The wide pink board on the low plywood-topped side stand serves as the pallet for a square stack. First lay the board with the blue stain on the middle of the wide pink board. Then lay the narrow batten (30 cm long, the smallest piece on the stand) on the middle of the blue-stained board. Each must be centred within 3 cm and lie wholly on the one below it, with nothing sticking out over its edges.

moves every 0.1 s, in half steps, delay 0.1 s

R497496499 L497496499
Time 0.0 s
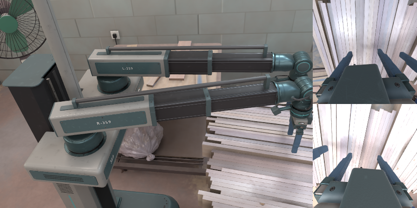C538 R602709438500600501481501402080e576646438 L614709479501600500481500402080e588646483

R489496505 L491496513500496500500
R476496510 L483496532500490500500
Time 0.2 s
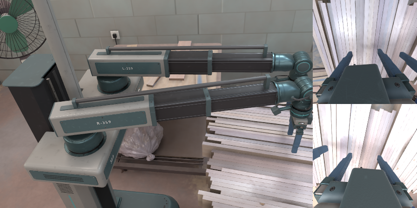C538 R602709438500600501481501402080e576646438 L613709479501600500481500402080e588646483

R457496518 L471496559500480500500
R441496526 L460496582502474499500
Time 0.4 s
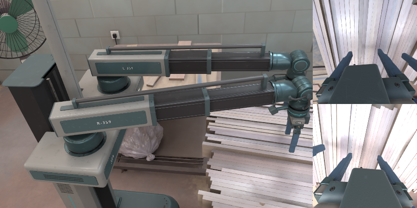C538 R599709440500600501481501402080e574646439 L612709483501600500486500401080e587646486

R431496529 L453496598501470497500
R429496530 L451496602501468497500
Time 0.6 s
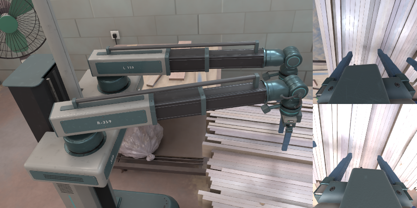C538 R593709443500600501481501402080e568646441 L607709493501600501496501400080e583646492

R431496529 L451496599502466499500
R431496529 L451496599503466501500
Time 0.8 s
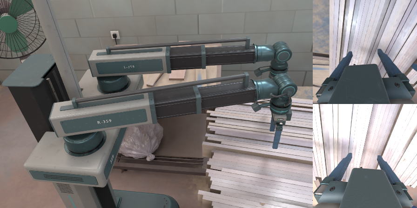C538 R586709446500600501481501402080e561646443 L602709503502600500508500400080e578646502

R429496530 L451496599500468500500
R429496530 L450496600500468500500
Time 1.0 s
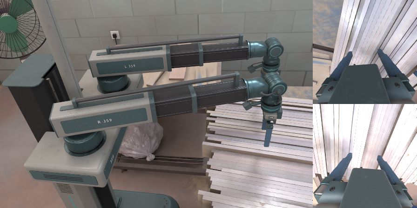C538 R579709449500600501481501402080e554646446 L598709514502600501520501402080e573646510

R429496530 L450496600502468499500
R430496528 L451496599502468499500
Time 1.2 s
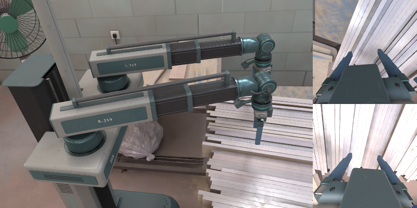C538 R572709453500600500481501402080e547646449 L593709524502600501531500405080e568646519

R429496530 L451496599502468499500
R429496530 L451496599502468499500
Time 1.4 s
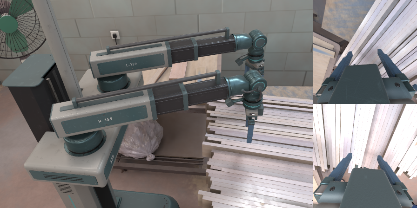C538 R565709456500600500481501402080e540646451 L588709535502600501542500409080e563646528

R429496530 L450496600502468499500
R430496528500500500500 L450496600502466499500
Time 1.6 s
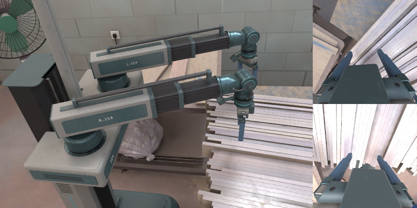C538 R558709459500600500481500402080e533646454 L583709545502600502552500415080e558646536

R431498529 L450496600503466501500
R431498529 L451496599503468501500
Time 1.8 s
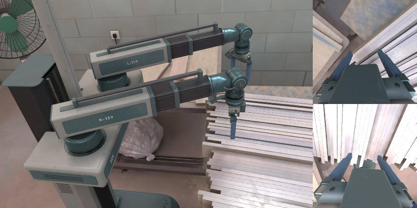C538 R549709463500600500481500402080e523646457 L577709558502600503565501424080e552646549

R429498530 L450496600502468499500
R428498529 L450496600502468499500
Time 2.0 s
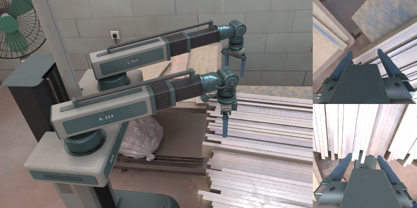C538 R544709466500600500481500402080e520646459 L573709566502600503571501430080e550646553

R428498529 L449496599502468499500
R430498528 L449496599500468500500
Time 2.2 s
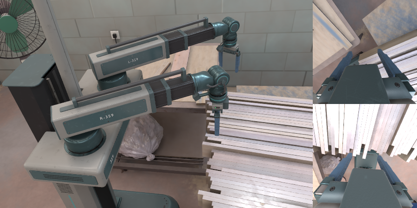C538 R536708469500600500481500402080e513646461 L568709577502600504579501438080e545646562

R430498528 L449496599500468500500
R429498530500500500500 L450496600502468499500
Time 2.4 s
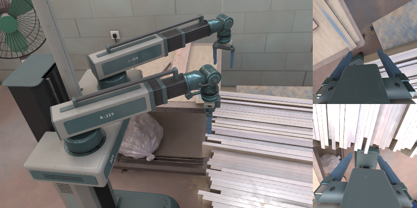C538 R529708472500600500481500402080e506646463 L563709587502600503585500448080e541646570

R429498530 L449496599503468501500
R430498528 L449496599503468501500
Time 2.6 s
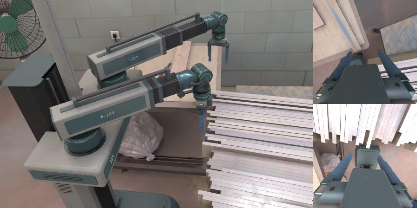C538 R522708476500600500481500402080e499646465 L558709598502600504591500458080e537646579

R430498528 L449496599502468499500
R430498528 L449496599502468499500
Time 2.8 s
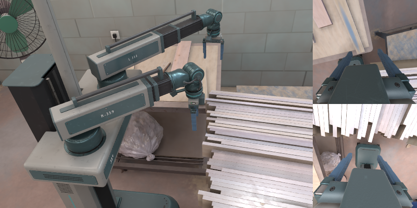C538 R515708479500600500481500402080e493646467 L553709608501600504595500469080e534646588

R439498524 L455496585502472499500
R452498518 L466496566502478499500
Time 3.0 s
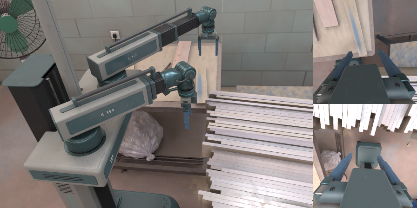C538 R508708482500600500481500402080e486646469 L548709618501600505598500480080e530646597

R471498511 L480496539503486501500
R486498504 L491496515501494502500
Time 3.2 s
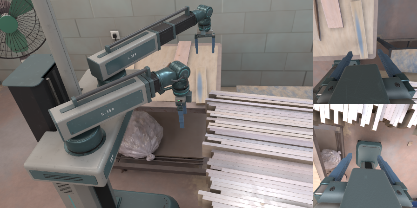C538 R504708484500600500481500402080e482646471 L545709625501600505599499487080e527646603

hold
R499498498 L498496497
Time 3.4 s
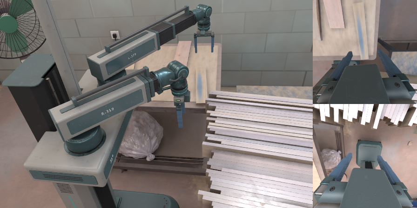C538 R503708484500600500481500402080e480646471 L544709626500600505599500489080e526646605

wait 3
R498498497 L499496498
hold
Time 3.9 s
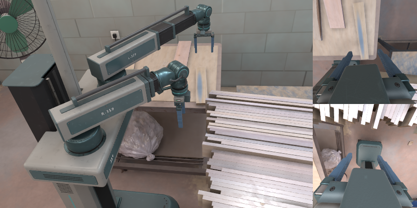C538 R503708485500600500481500402080e481646471 L544709626500600505599500489080e526646605

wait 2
R498500497 L499498498
R498506497e500508500 L499504498e499508498
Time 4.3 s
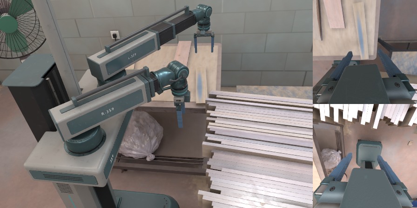C538 R503708484500600500481500402080e480646471 L544709626500600505599500488080e526646605

R499516498e500518500 L499516498e499518498
R499528498e501530502 L498526497e499530498
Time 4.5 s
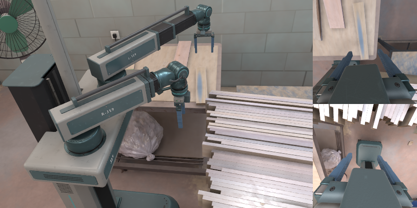C538 R503709484500600500481500402080e480647471 L544710626500600505599500488080e527647605

R499538498e501538502 L498538497e497538499
R497548499e500544500 L499546498e497544499
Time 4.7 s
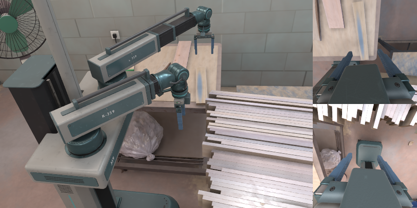C538 R503712484500600500481500402080e480649471 L544712626500600505599500488080e526649605

R499556498e500548500 L499554498e498548501
R499558498e500546500 L499556498e498546501
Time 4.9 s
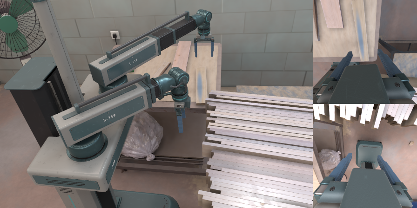C538 R503717484500600500481500402080e480654471 L544717626500600505599500488080e526654605

R499558498e500546500 L499558498e498546501
R499558498e500546500 L499556498e498546501
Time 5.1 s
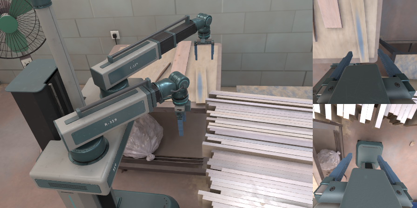C538 R503722484500600500481500402080e480659471 L544722626500600505599500488080e526659605

R499556498e500546500 L497554499e497546499
R498558497e500546500 L496558498e497546499
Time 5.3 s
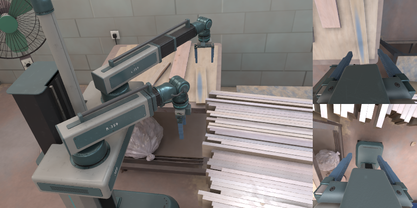C538 R503727484500600500481500402080e481664471 L544727626500600505599500488080e527664605

R496558498e500546500 L499556498e499546498
R499558498e500546500 L499556498e499546498
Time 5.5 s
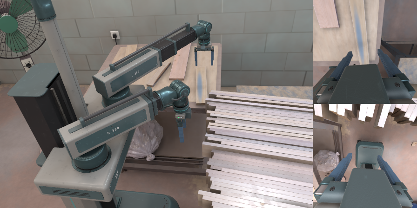C538 R503732484500600500481500402080e480669471 L544732626500600505599500488080e526669605

R499556498e501546502 L499556498e499546498
R499556498e501546502 L499554498e499546498
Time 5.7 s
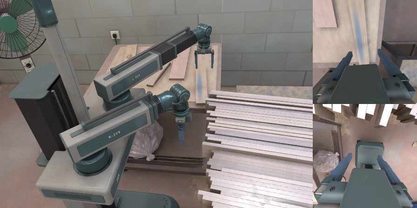C538 R503737484500600500481500402080e480674471 L544737626500600505599500488080e526674605

R499558498e500546500 L499556498e499546498
R499558498e501546502 L499556498e499546498
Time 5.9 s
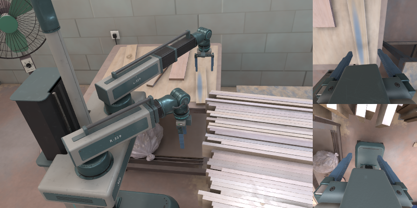C538 R503742484500600500481500402080e480679471 L544742626500600505599500488080e526679605

R499558498e500546500 L499556498e499546498
R499556498e500546500 L499556498e499546498
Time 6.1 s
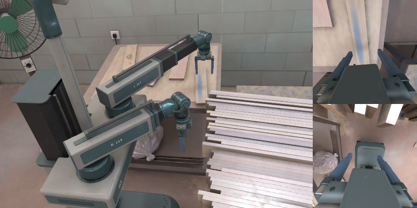C538 R503747484500600500481500402080e480684471 L544747626500600505599500488080e526684605

R499556498e500546500 L499554498e499546498
R499558498e500546500 L499556498e499546498
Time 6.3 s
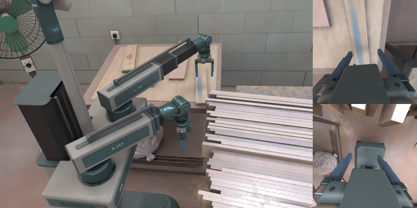C538 R503752484500600500481500402080e480689471 L544752626500600505599500488080e527689605

R499554498e500546500 L499554498e499546498
R499548498e500546500 L498546497e499546498
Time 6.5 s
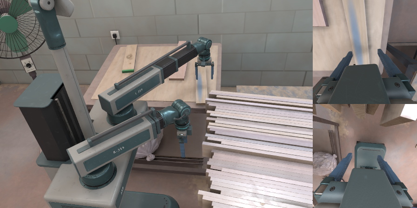C538 R503757484500600500481500402080e480694471 L544757626500600505599500488080e527694605

R497536499e498538501 L498536497e498538497
R497520499e498524501 L499520498e499524498
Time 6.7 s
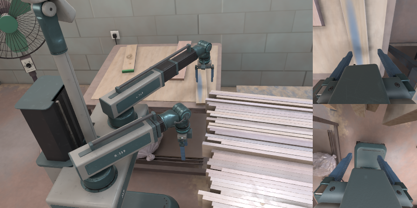C538 R503762484500600500481500402080e481699471 L544762626500600505599500488080e526699605

R499506498
R499498498
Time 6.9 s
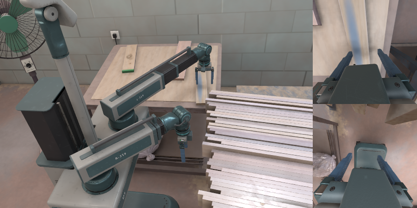C538 R503765484500600500481500402080e480702471 L544765626500600505599500488080e526702605

hold
hold
L495496503502500499500
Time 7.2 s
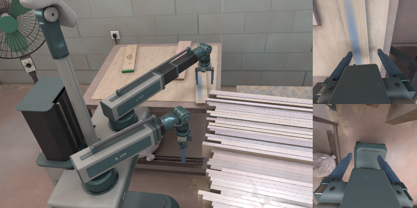C538 R503765484500600500481500402080e480702471 L544765626500600505599500488080e526702605

L482494528511498498500
L471492551518496498500
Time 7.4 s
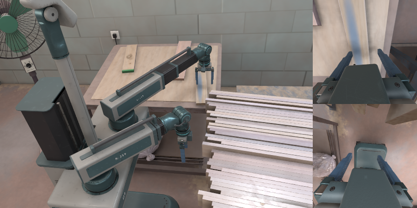C538 R503765484500600500481500402080e480702471 L544765626501600505599500488080e526702605

L476492541513498499500
L489494516
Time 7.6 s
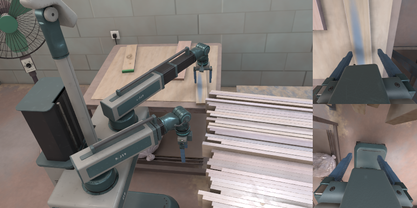C538 R503765484500600500481500402080e480702471 L541764631501599511599500490080e523702606

L498496501502500499500
hold
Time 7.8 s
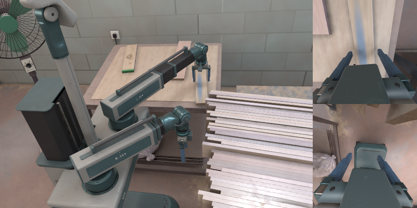C538 R503765484500600500481500402080e480702471 L540764633502599514599500490080e522702607

R499500498 L499498498
R499508498e500510500 L499508498e502510499
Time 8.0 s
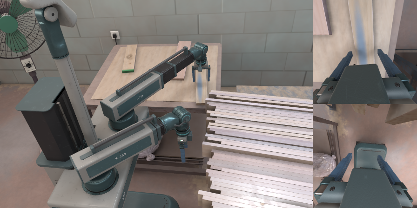C538 R503765484500600500481500402080e480702471 L540764633502599514599500490080e522702607

R499524498e500526500 L499522498e502526499
R499536498e500538500 L499534498e502538499
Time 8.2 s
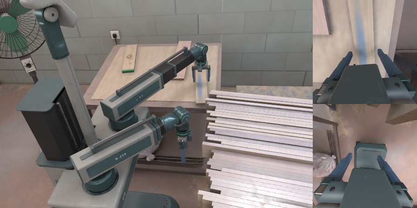C538 R503765484500600500481500402080e480703471 L540765633502599514599500490080e522703607

R499538498e500540500 L499536498e500540500
R499526498e500528500 L499526498e500528500
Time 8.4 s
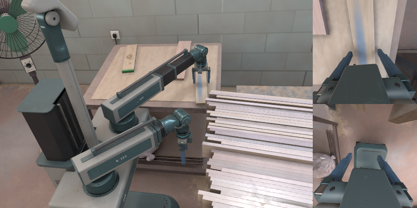C538 R503769484500600500481500402080e480706471 L540769633502599514599500490080e522706607

R499510498
hold
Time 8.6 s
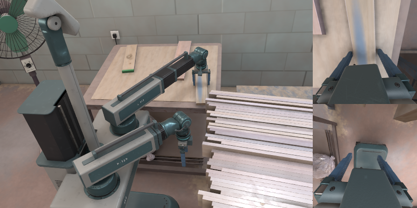C538 R503773484500600500481500402080e480710471 L540772633502599514599500490080e522710607

hold
L499496498
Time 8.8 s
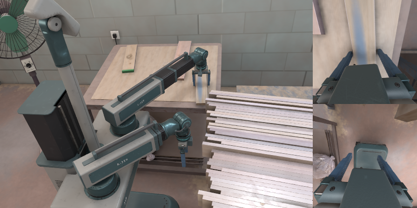C538 R503773484500600500481500402080e480710471 L540772633502599514599500490080e522710607

hold
L499496498500500500475
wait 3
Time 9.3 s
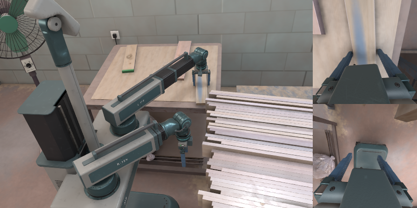C538 R503773484500600500481500402080e480710471 L540772633502599514599500490080e522710607

hold
hold
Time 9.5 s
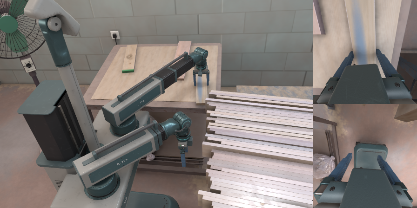C538 R503773484500600500481500402080e480710471 L540772633502599514599500490068e522710607

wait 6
R499490498e500492500 L499488498e500492500
R499476498e500478500 L499474498e500478500
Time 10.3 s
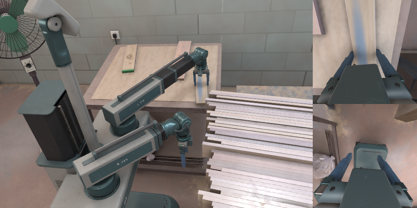C538 R503773484500600500481500402080e480710471 L540772633502599514599500490068e522710607

R499460498e500464500 L499458498e499464498
R499454498e500456500 L499450498e500456500
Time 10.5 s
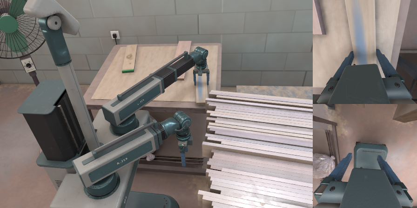C538 R503771484500600500481500402080e480708471 L540770633502599514599500490068e522708607

R499460498e500462500 L499456498e500462500
R499476498e500478500 L499472498e500478500
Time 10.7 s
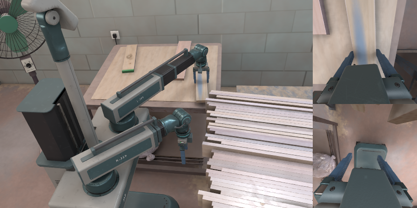C538 R503765484500600500481500402080e480701471 L540765633502599514599500490068e522701607

hold
hold
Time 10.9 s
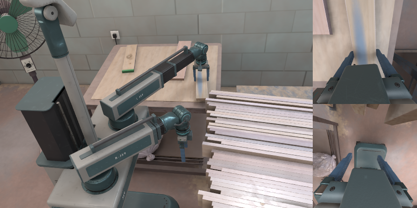C538 R503763484500600500481500402080e480701471 L540763633502599514599500490068e522701606

L491496520
L484496546500502500500
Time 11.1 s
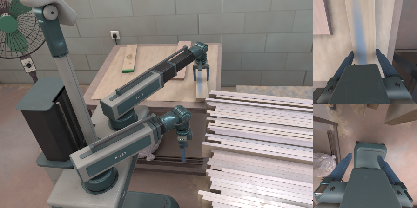C538 R503763484500600500481500402080e480701471 L540763633502599514599500490068e522701606

L476496574
L471496594500502500500
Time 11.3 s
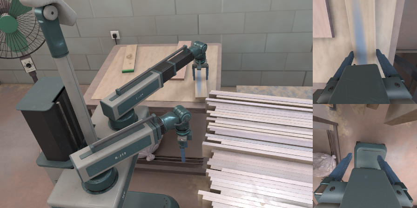C538 R503763484500600500481500402080e480701471 L539763638502599514599500489068e521701611

L466494604
L465494605502504499500
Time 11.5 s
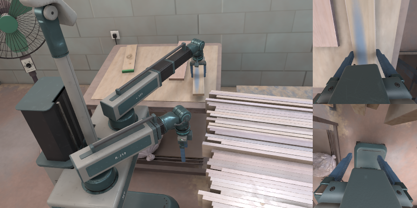C538 R503763484500600500481500402080e480701471 L536763647502599513599500489068e520701619

L466494604
L468494603
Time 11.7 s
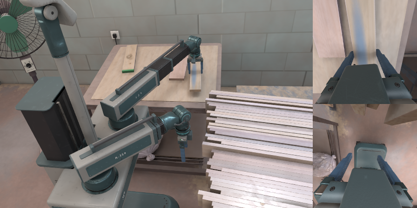C538 R503763484500600500481500402080e480701471 L533763658502599513599500487068e517701629

L469494605501502502500
L467494606501504502500
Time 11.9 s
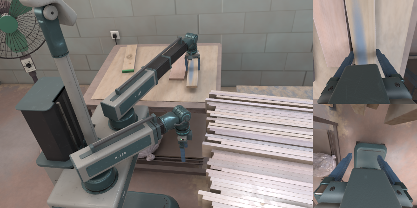C538 R503763484500600500481500402080e480701471 L529763669502599514599499487068e515701639

L466494604500504500500
L466494604
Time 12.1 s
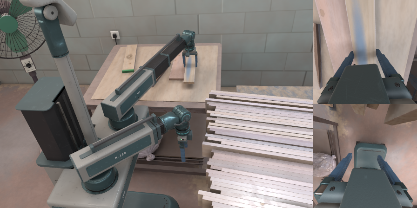C538 R503763484500600500481500402080e480701471 L526763680502599514599500485068e513701650

L466494604500502500500
L466494604
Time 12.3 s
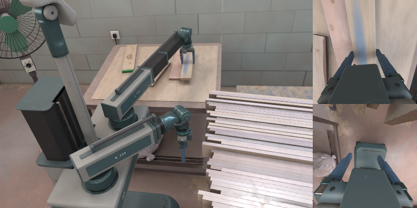C538 R503763484500600500481500402080e480701471 L523763691502599513599500484068e510701661

L466494604502504499500
L469494600
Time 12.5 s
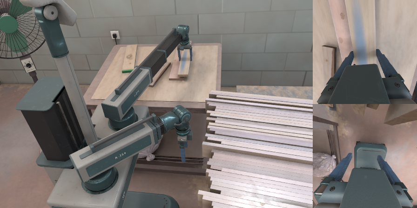C538 R503763484500600500481500402080e480701471 L519763702502599513599500484068e508701671

L474494583
R499498498 L481494559501502502500
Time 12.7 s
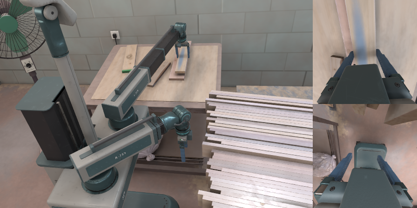C538 R503763484500600500481500402080e480701471 L516763713503599514598499482068e505701682

L490494530
hold
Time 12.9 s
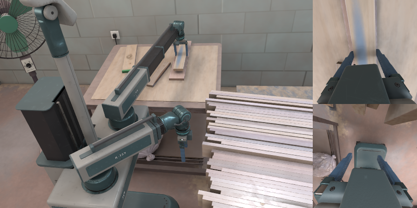C538 R503763484500600500481500402080e480701471 L514763721502599514598500481068e504701689

hold
hold
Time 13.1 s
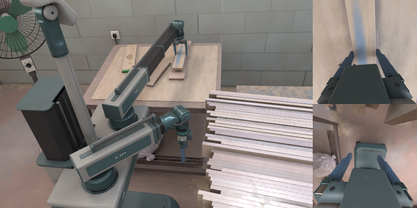C538 R503763484500600500481500402080e480701471 L514763722502599514598500481068e504701689

L499494498
hold
R499502498 L499498498
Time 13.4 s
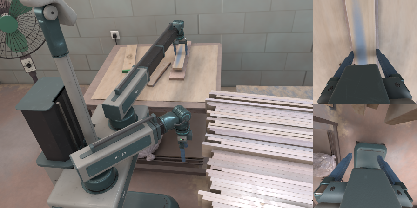C538 R503763484500600500481500402080e480701471 L514763721502599514598500481068e504701689

R499514498e501516502 L499508498e499516503
R499524498e501526502 L499520498e499526503
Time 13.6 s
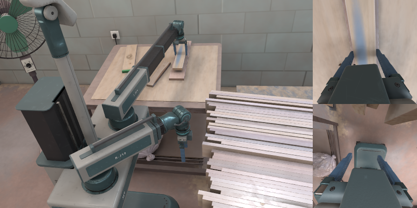C538 R503764484500600500481500402080e480701471 L514764721502599514598500481068e504701689

R499526498e501530502 L500522500e499530503
R499516498e501518502 L500512500e500518504
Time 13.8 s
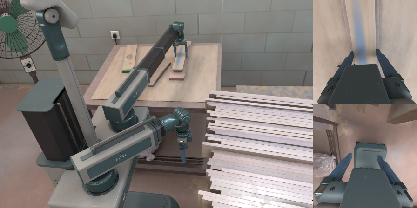C538 R503767484500600500481500402080e480703471 L514767721502599514598500481068e504703689

L499500498
hold
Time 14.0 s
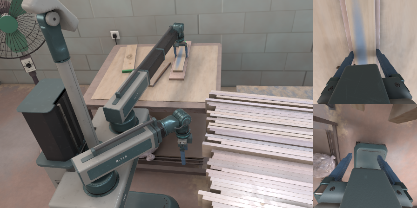C538 R503768484500600500481500402080e480706471 L514768722502599514598500481068e504706690

hold
hold
L499494498
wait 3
L499496498500500500511
hold
hold
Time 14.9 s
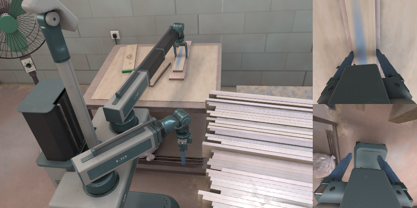C538 R503768484500600500481500402080e480706471 L514768722502599514598500481068e504706690

hold
hold
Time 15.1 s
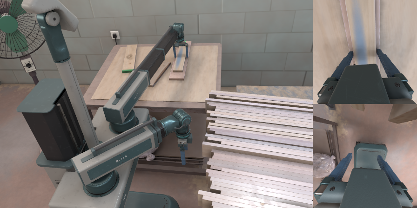C538 R503768484500600500481500402080e480706471 L514768722502599514598500481079e504706690

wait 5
R500492500 L500488500
R500478500e501480502 L500476500e501480502
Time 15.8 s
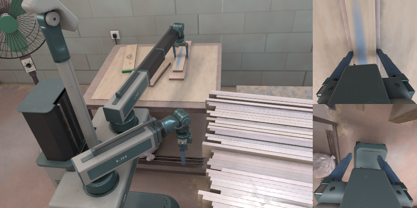C538 R503768484500600500481500402080e480705471 L514768722502599514598500481079e504705690

R499464498e501466502 L499460498e500466500
R499456498e500458500 L499452498e500458500
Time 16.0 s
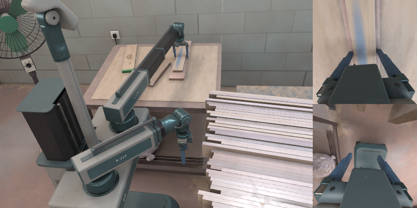C538 R503767484500600500481500402080e480704471 L514767722502599514598500481079e504704690

R499460498e501462502 L499456498e500462500
R499476498e501478502 L499472498e501478502
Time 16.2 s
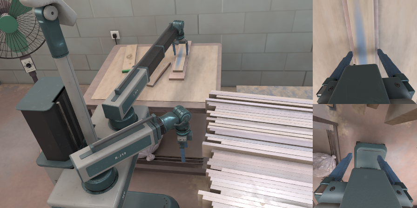C538 R503762484500600500481500402080e480700471 L514762722502599514598500481079e504700690

hold
hold
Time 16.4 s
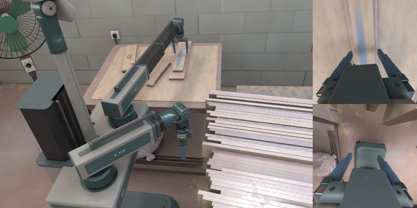C538 R503760484500600500481500402080e480697471 L514759722502599514598500481079e504697690

hold
hold
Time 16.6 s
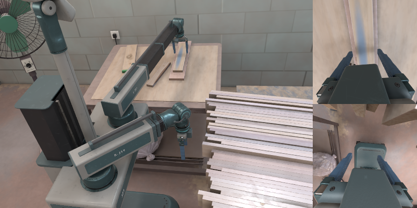C538 R503760484500600500481500402080e480697471 L514759722502599514598500481079e504697689

L484496482500502500490
L464496461500506500500
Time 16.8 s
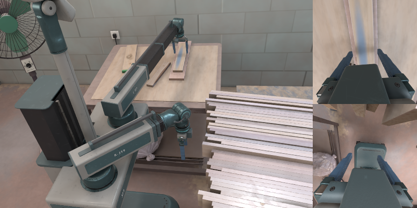C538 R503760484500600500481500402080e480697471 L514759721502599514598500481079e504697689

L442494437500510500500
L428494420497514499500
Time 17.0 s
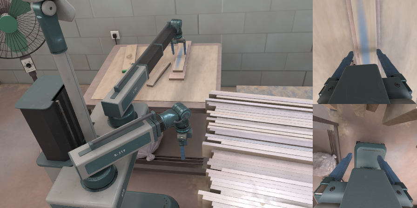C538 R503760484500600500481500402080e480697471 L509760717503599514598500478069e501697686

L421496413497514499500
L418496412498514501500
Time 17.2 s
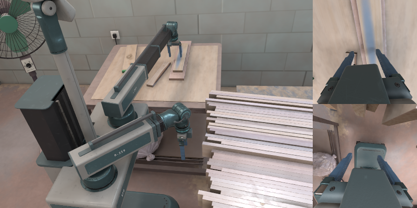C538 R503760484500600500481500402080e480697471 L501760708504599513596500473069e493697678

L418496412498514501500
L420496411498514501500
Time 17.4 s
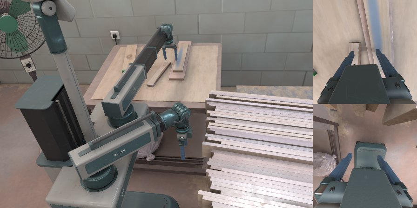C538 R503760484500600500481500402080e480697471 L493760699504599512595500468069e485697670

L420496414497514499500
L422496414497514499500
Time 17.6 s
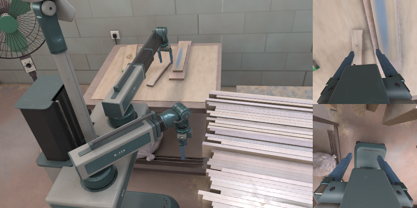C538 R503760484500600500481500402080e480697471 L485760690504599511593500464069e477697661

L435496430498512501500
L453496447498510501500
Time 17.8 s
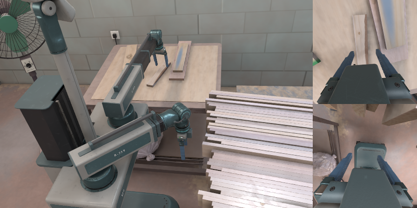C538 R503760484500600500481500402080e480697471 L475760680505599510591500458069e467697649

L476496473
L491496489
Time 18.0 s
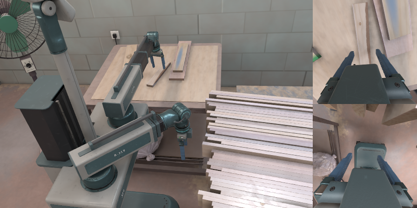C538 R503760484500600500481500402080e480697471 L472760677505599510590500456069e464697646

hold
hold
R499502498 L500500500
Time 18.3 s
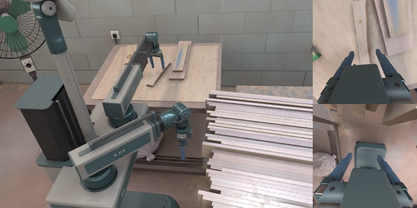C538 R503760484500600500481500402080e480697471 L472760677505599510590500456069e464697646

R499516498e501518502 L500514500e504518502
R499534498e501534502 L499532498e503534501
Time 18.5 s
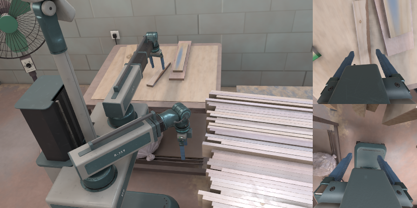C538 R503760484500600500481500402080e480697471 L472760677505599510590500456069e464697646

R500546500e501546502 L501546497e503546501
R500550500e501548502 L501548497e503548501
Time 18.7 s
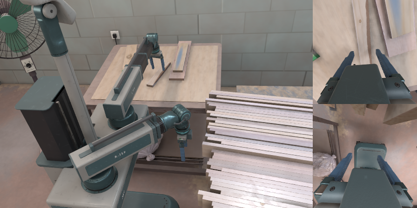C538 R503763484500600500481500402080e480700471 L472763677505599509590500456069e464700646

R499546498e501546502 L499544498e501546502
R499532498e500534500 L499530498e501534502
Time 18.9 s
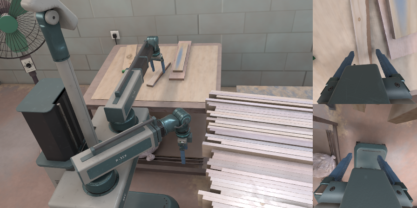C538 R503768484500600500481500402080e480706471 L472768677505599509590500456069e464706646

R501514497 L499512498
hold
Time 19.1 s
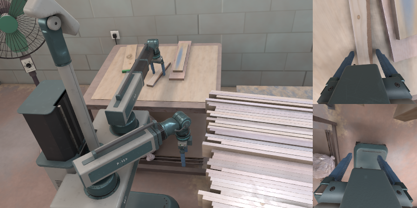C538 R503773484500600500481500402080e480710471 L472773677505599510590500456069e464710646

hold
hold
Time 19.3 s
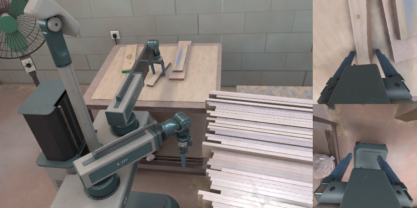C538 R503773484500600500481500402080e480710471 L472773676505599510590500456069e464710646

L500496500500500500466
hold
hold
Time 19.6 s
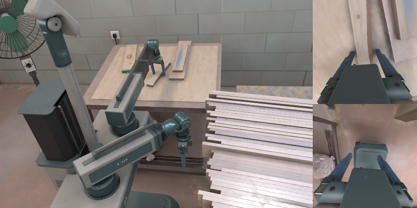C538 R503773484500600500481500402080e480710471 L472773677505599509590500456069e464710646

hold
hold
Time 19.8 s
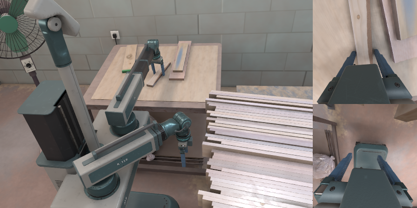C538 R503773484500600500481500402080e480710471 L472773677505599509590500456052e464710646

hold
hold
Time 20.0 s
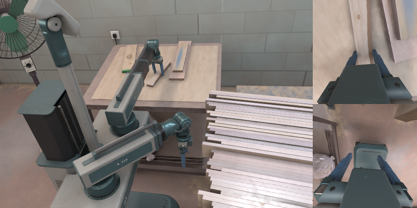C538 R503773484500600500481500402080e480710471 L472773677505599509590500456046e464710646

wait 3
R499492498 L499490498
R499478498e499480503 L499476498e501480502
R499462498e501464502 L499460498e501464502
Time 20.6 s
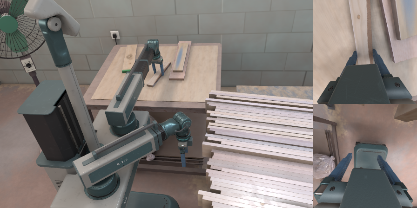C538 R503773484500600500481500402080e480710471 L472772677505599509590500456046e464710646

R500448500e501456502 L499446498e502456499
R500446500e501454502 L499442498e502454499
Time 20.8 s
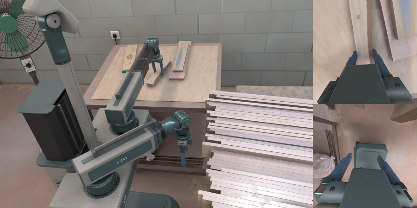C538 R503769484500600500481500402080e480706471 L472769677505599509590500456046e464706646

R499450498e501454502 L499448498e501454502
R499462498e500464500 L499460498e502464503
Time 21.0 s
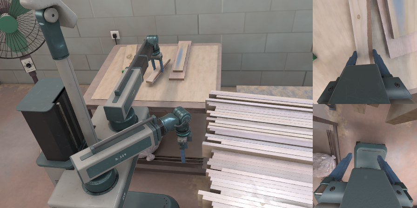C538 R503764484500600500481500402080e480701471 L472764677505599510590500456046e464701646

L500478500
L500494500
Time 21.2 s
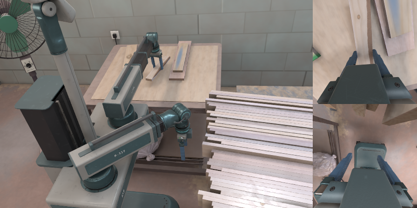C538 R503760484500600500481500402080e480697471 L472760677505599509590500456046e464697646

hold
R499498498
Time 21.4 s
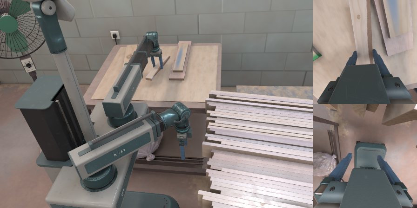C538 R503759484500600500481500402080e480697471 L472759677505599509590500456046e464697647

hold
L503494501
L517496515500496500500
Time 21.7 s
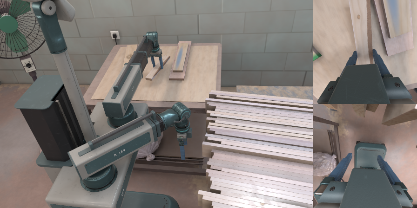C538 R503759484500600500481500402080e480697471 L472759677505599509590500456046e464697647

L537496536500494500500
L558496558501490502500
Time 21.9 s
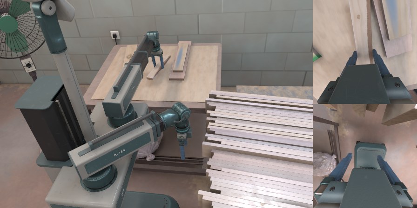C538 R503759484500600500481500402080e480697471 L474759679505599509591500458046e465697648

L571496576501488502500
L577496581500486500500
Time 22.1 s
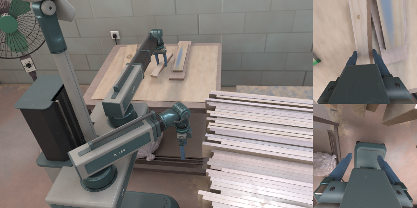C538 R503759484500600500481500402080e480697471 L481759686504599510592500461046e470697653

L580496582500486500500
L579494580502486499500
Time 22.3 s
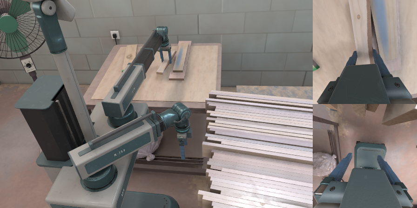C538 R503759484500600500481500402080e480697471 L489759694503599509594500466046e478697662

L579494580502486499500
L579494580500486500500
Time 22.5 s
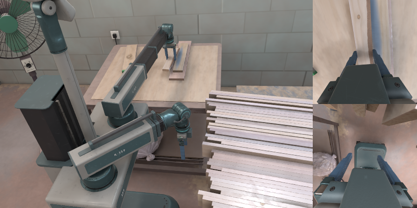C538 R503759484500600500481500402080e480697471 L497759703503599510596500471046e486697671

L577494577500486500500
L560494561500488500500
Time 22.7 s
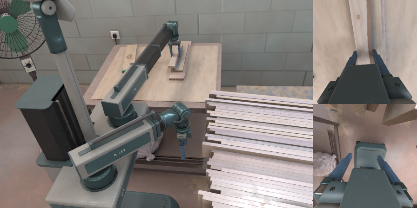C538 R503759484500600500481500402080e480697471 L506760711502600510597500476046e495697679

L542494544502492499500
L521494522
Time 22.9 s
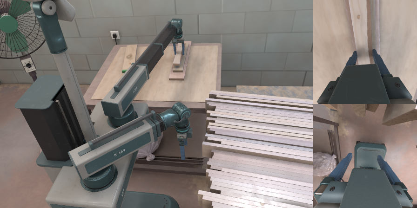C538 R503759484500600500481500402080e480697471 L512760717501600510598501480046e501697687

hold
hold
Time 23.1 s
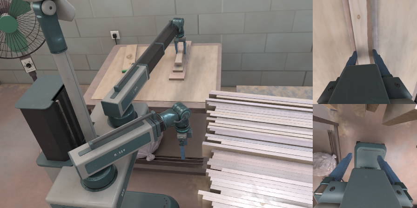C538 R503759484500600500481500402080e480697471 L514760719502599510598500481046e504697690

hold
hold
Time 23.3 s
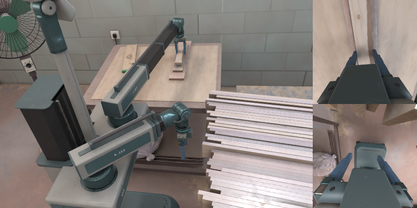C538 R503759484500600500481500402080e480697471 L514759719502599510598500480046e504697689

hold
R499504498 L499500498
R499514498e501518502 L499512498e502518503
R499526498e501528502 L499522498e502528503
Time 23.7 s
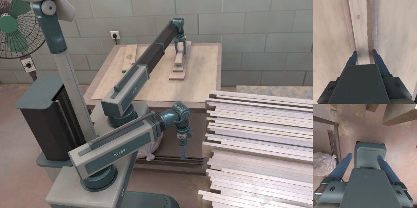C538 R503760484500600500481500402080e480698471 L514760719502599510598500480046e504698689

R499526498e501528502 L499522498e502528503
R499514498e501516502 L499512498e502516503
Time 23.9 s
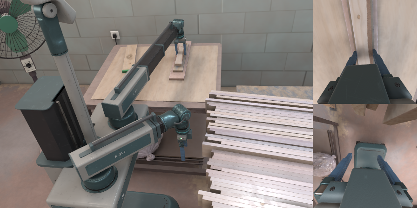C538 R503762484500600500481500402080e480700471 L514762719502599510598500480046e504700689

hold
hold
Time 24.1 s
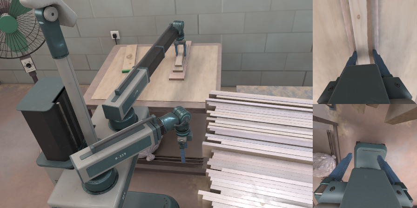C538 R503764484500600500481500402080e480702471 L514764719502599511598500480047e504702689

R500498500 L500496500
hold
hold
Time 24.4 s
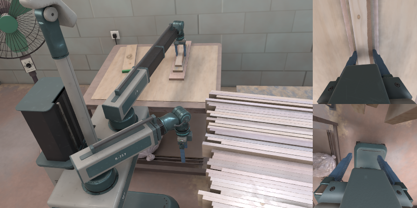C538 R503764484500600500481500402080e480702471 L514764719502599511598500480046e504702689

hold
L500498500500500500519
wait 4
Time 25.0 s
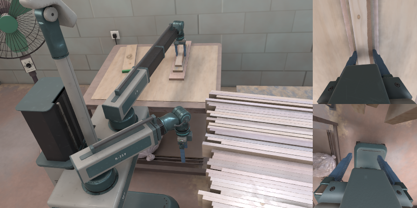C538 R503765484500600500481500402080e480702471 L514765719502599511598500480059e504702689

hold
hold
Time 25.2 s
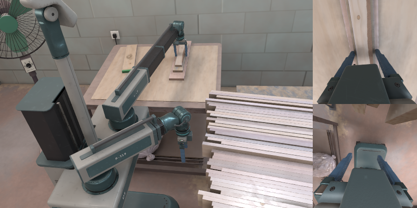C538 R503765484500600500481500402080e480702471 L514765719502599511598500480065e504702689

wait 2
R500494500 L499490498
R500482500e501484502 L499480498e500484500
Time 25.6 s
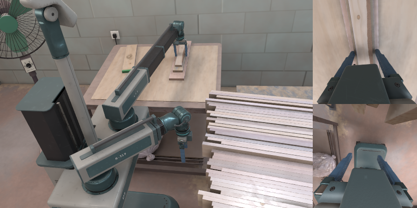C538 R503765484500600500481500402080e480702471 L514765719502599511598500480065e504702689

R499466498e501470502 L499464498e500470500
R499452498e501458502 L499450498e500458500
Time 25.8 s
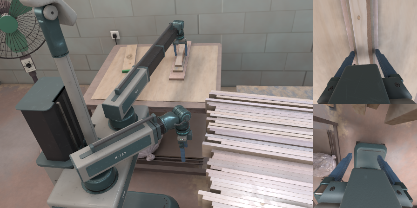C538 R503763484500600500481500402080e480701471 L514763719502599511598500480065e504701689

R499442498e501454502 L499438498e499454498
R499438498e501454502 L499436498e499454498
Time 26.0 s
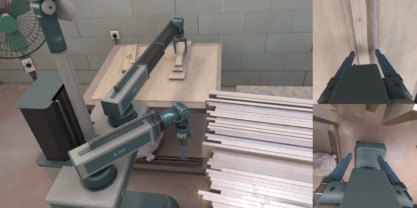C538 R503758484500600500481500402080e480696471 L514758719502599511598500480065e504696689

R499440498e501454502 L499436498e500454500
R499438498e501454502 L499436498e500454500
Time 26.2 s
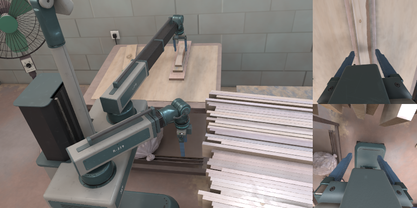C538 R503753484500600500481500402080e480691471 L514753719502599511598500480065e504691689

R499438498e501454502 L499436498e500454500
R499438498e501454502 L499436498e501454502
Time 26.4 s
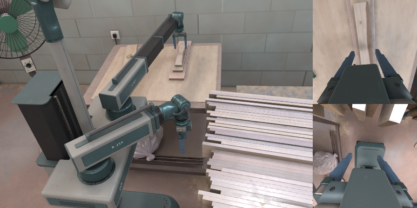C538 R503748484500600500481500402080e480686471 L514748719502599511598500480065e504686689

R499438498e501454502 L499436498e501454502
R499438498e501454502 L499436498e501454502
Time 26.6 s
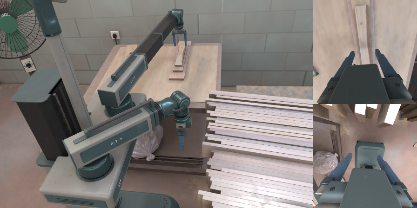C538 R503743484500600500481500402080e480681471 L514743719502599511598500480065e504681689

R499440498e501454502 L499438498e501454502
R499450498e501454502 L500446500e500454504
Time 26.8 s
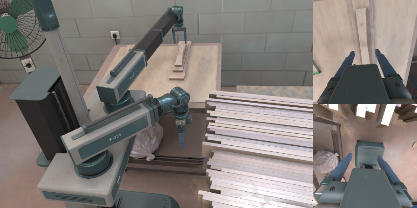C538 R503738484500600500481500402080e480676471 L514738719502599511598500480065e504676689

R499464498e501466502 L500460500e502466506
hold
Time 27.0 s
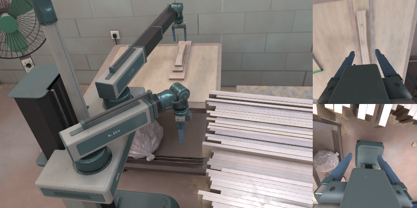C538 R503733484500600500481500402080e480671471 L514733719502599511598500480065e504671689

hold
R500500500
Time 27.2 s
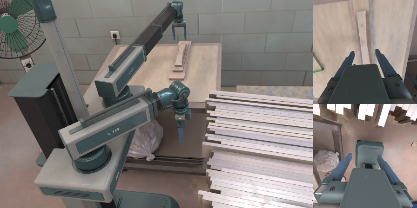C538 R503732484500600500481500402080e480669471 L514732719502599511598500480065e504669689

hold
hold
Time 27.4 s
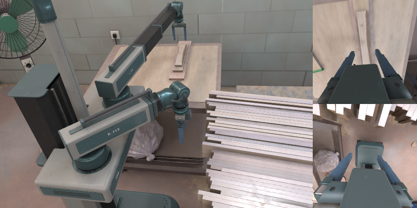C538 R503732484500600500481500402080e480669471 L514732719502599511598500480065e504669689

hold
hold
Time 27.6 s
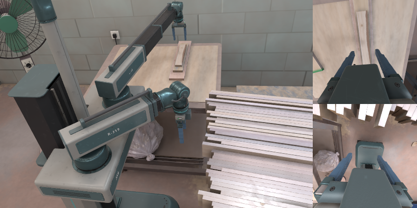C538 R503732484500600500481500402080e480669471 L514732719502599511598500480065e504669689

hold
hold
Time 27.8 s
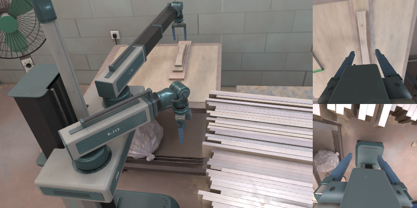C538 R503732484500600500481500402080e480669471 L514732719502599511598500480065e504669689

hold
hold
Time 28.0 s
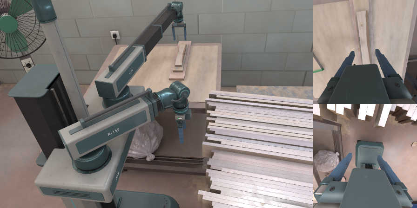C538 R503732484500600500481500402080e480669471 L514732719502599511598500480065e504669689

done
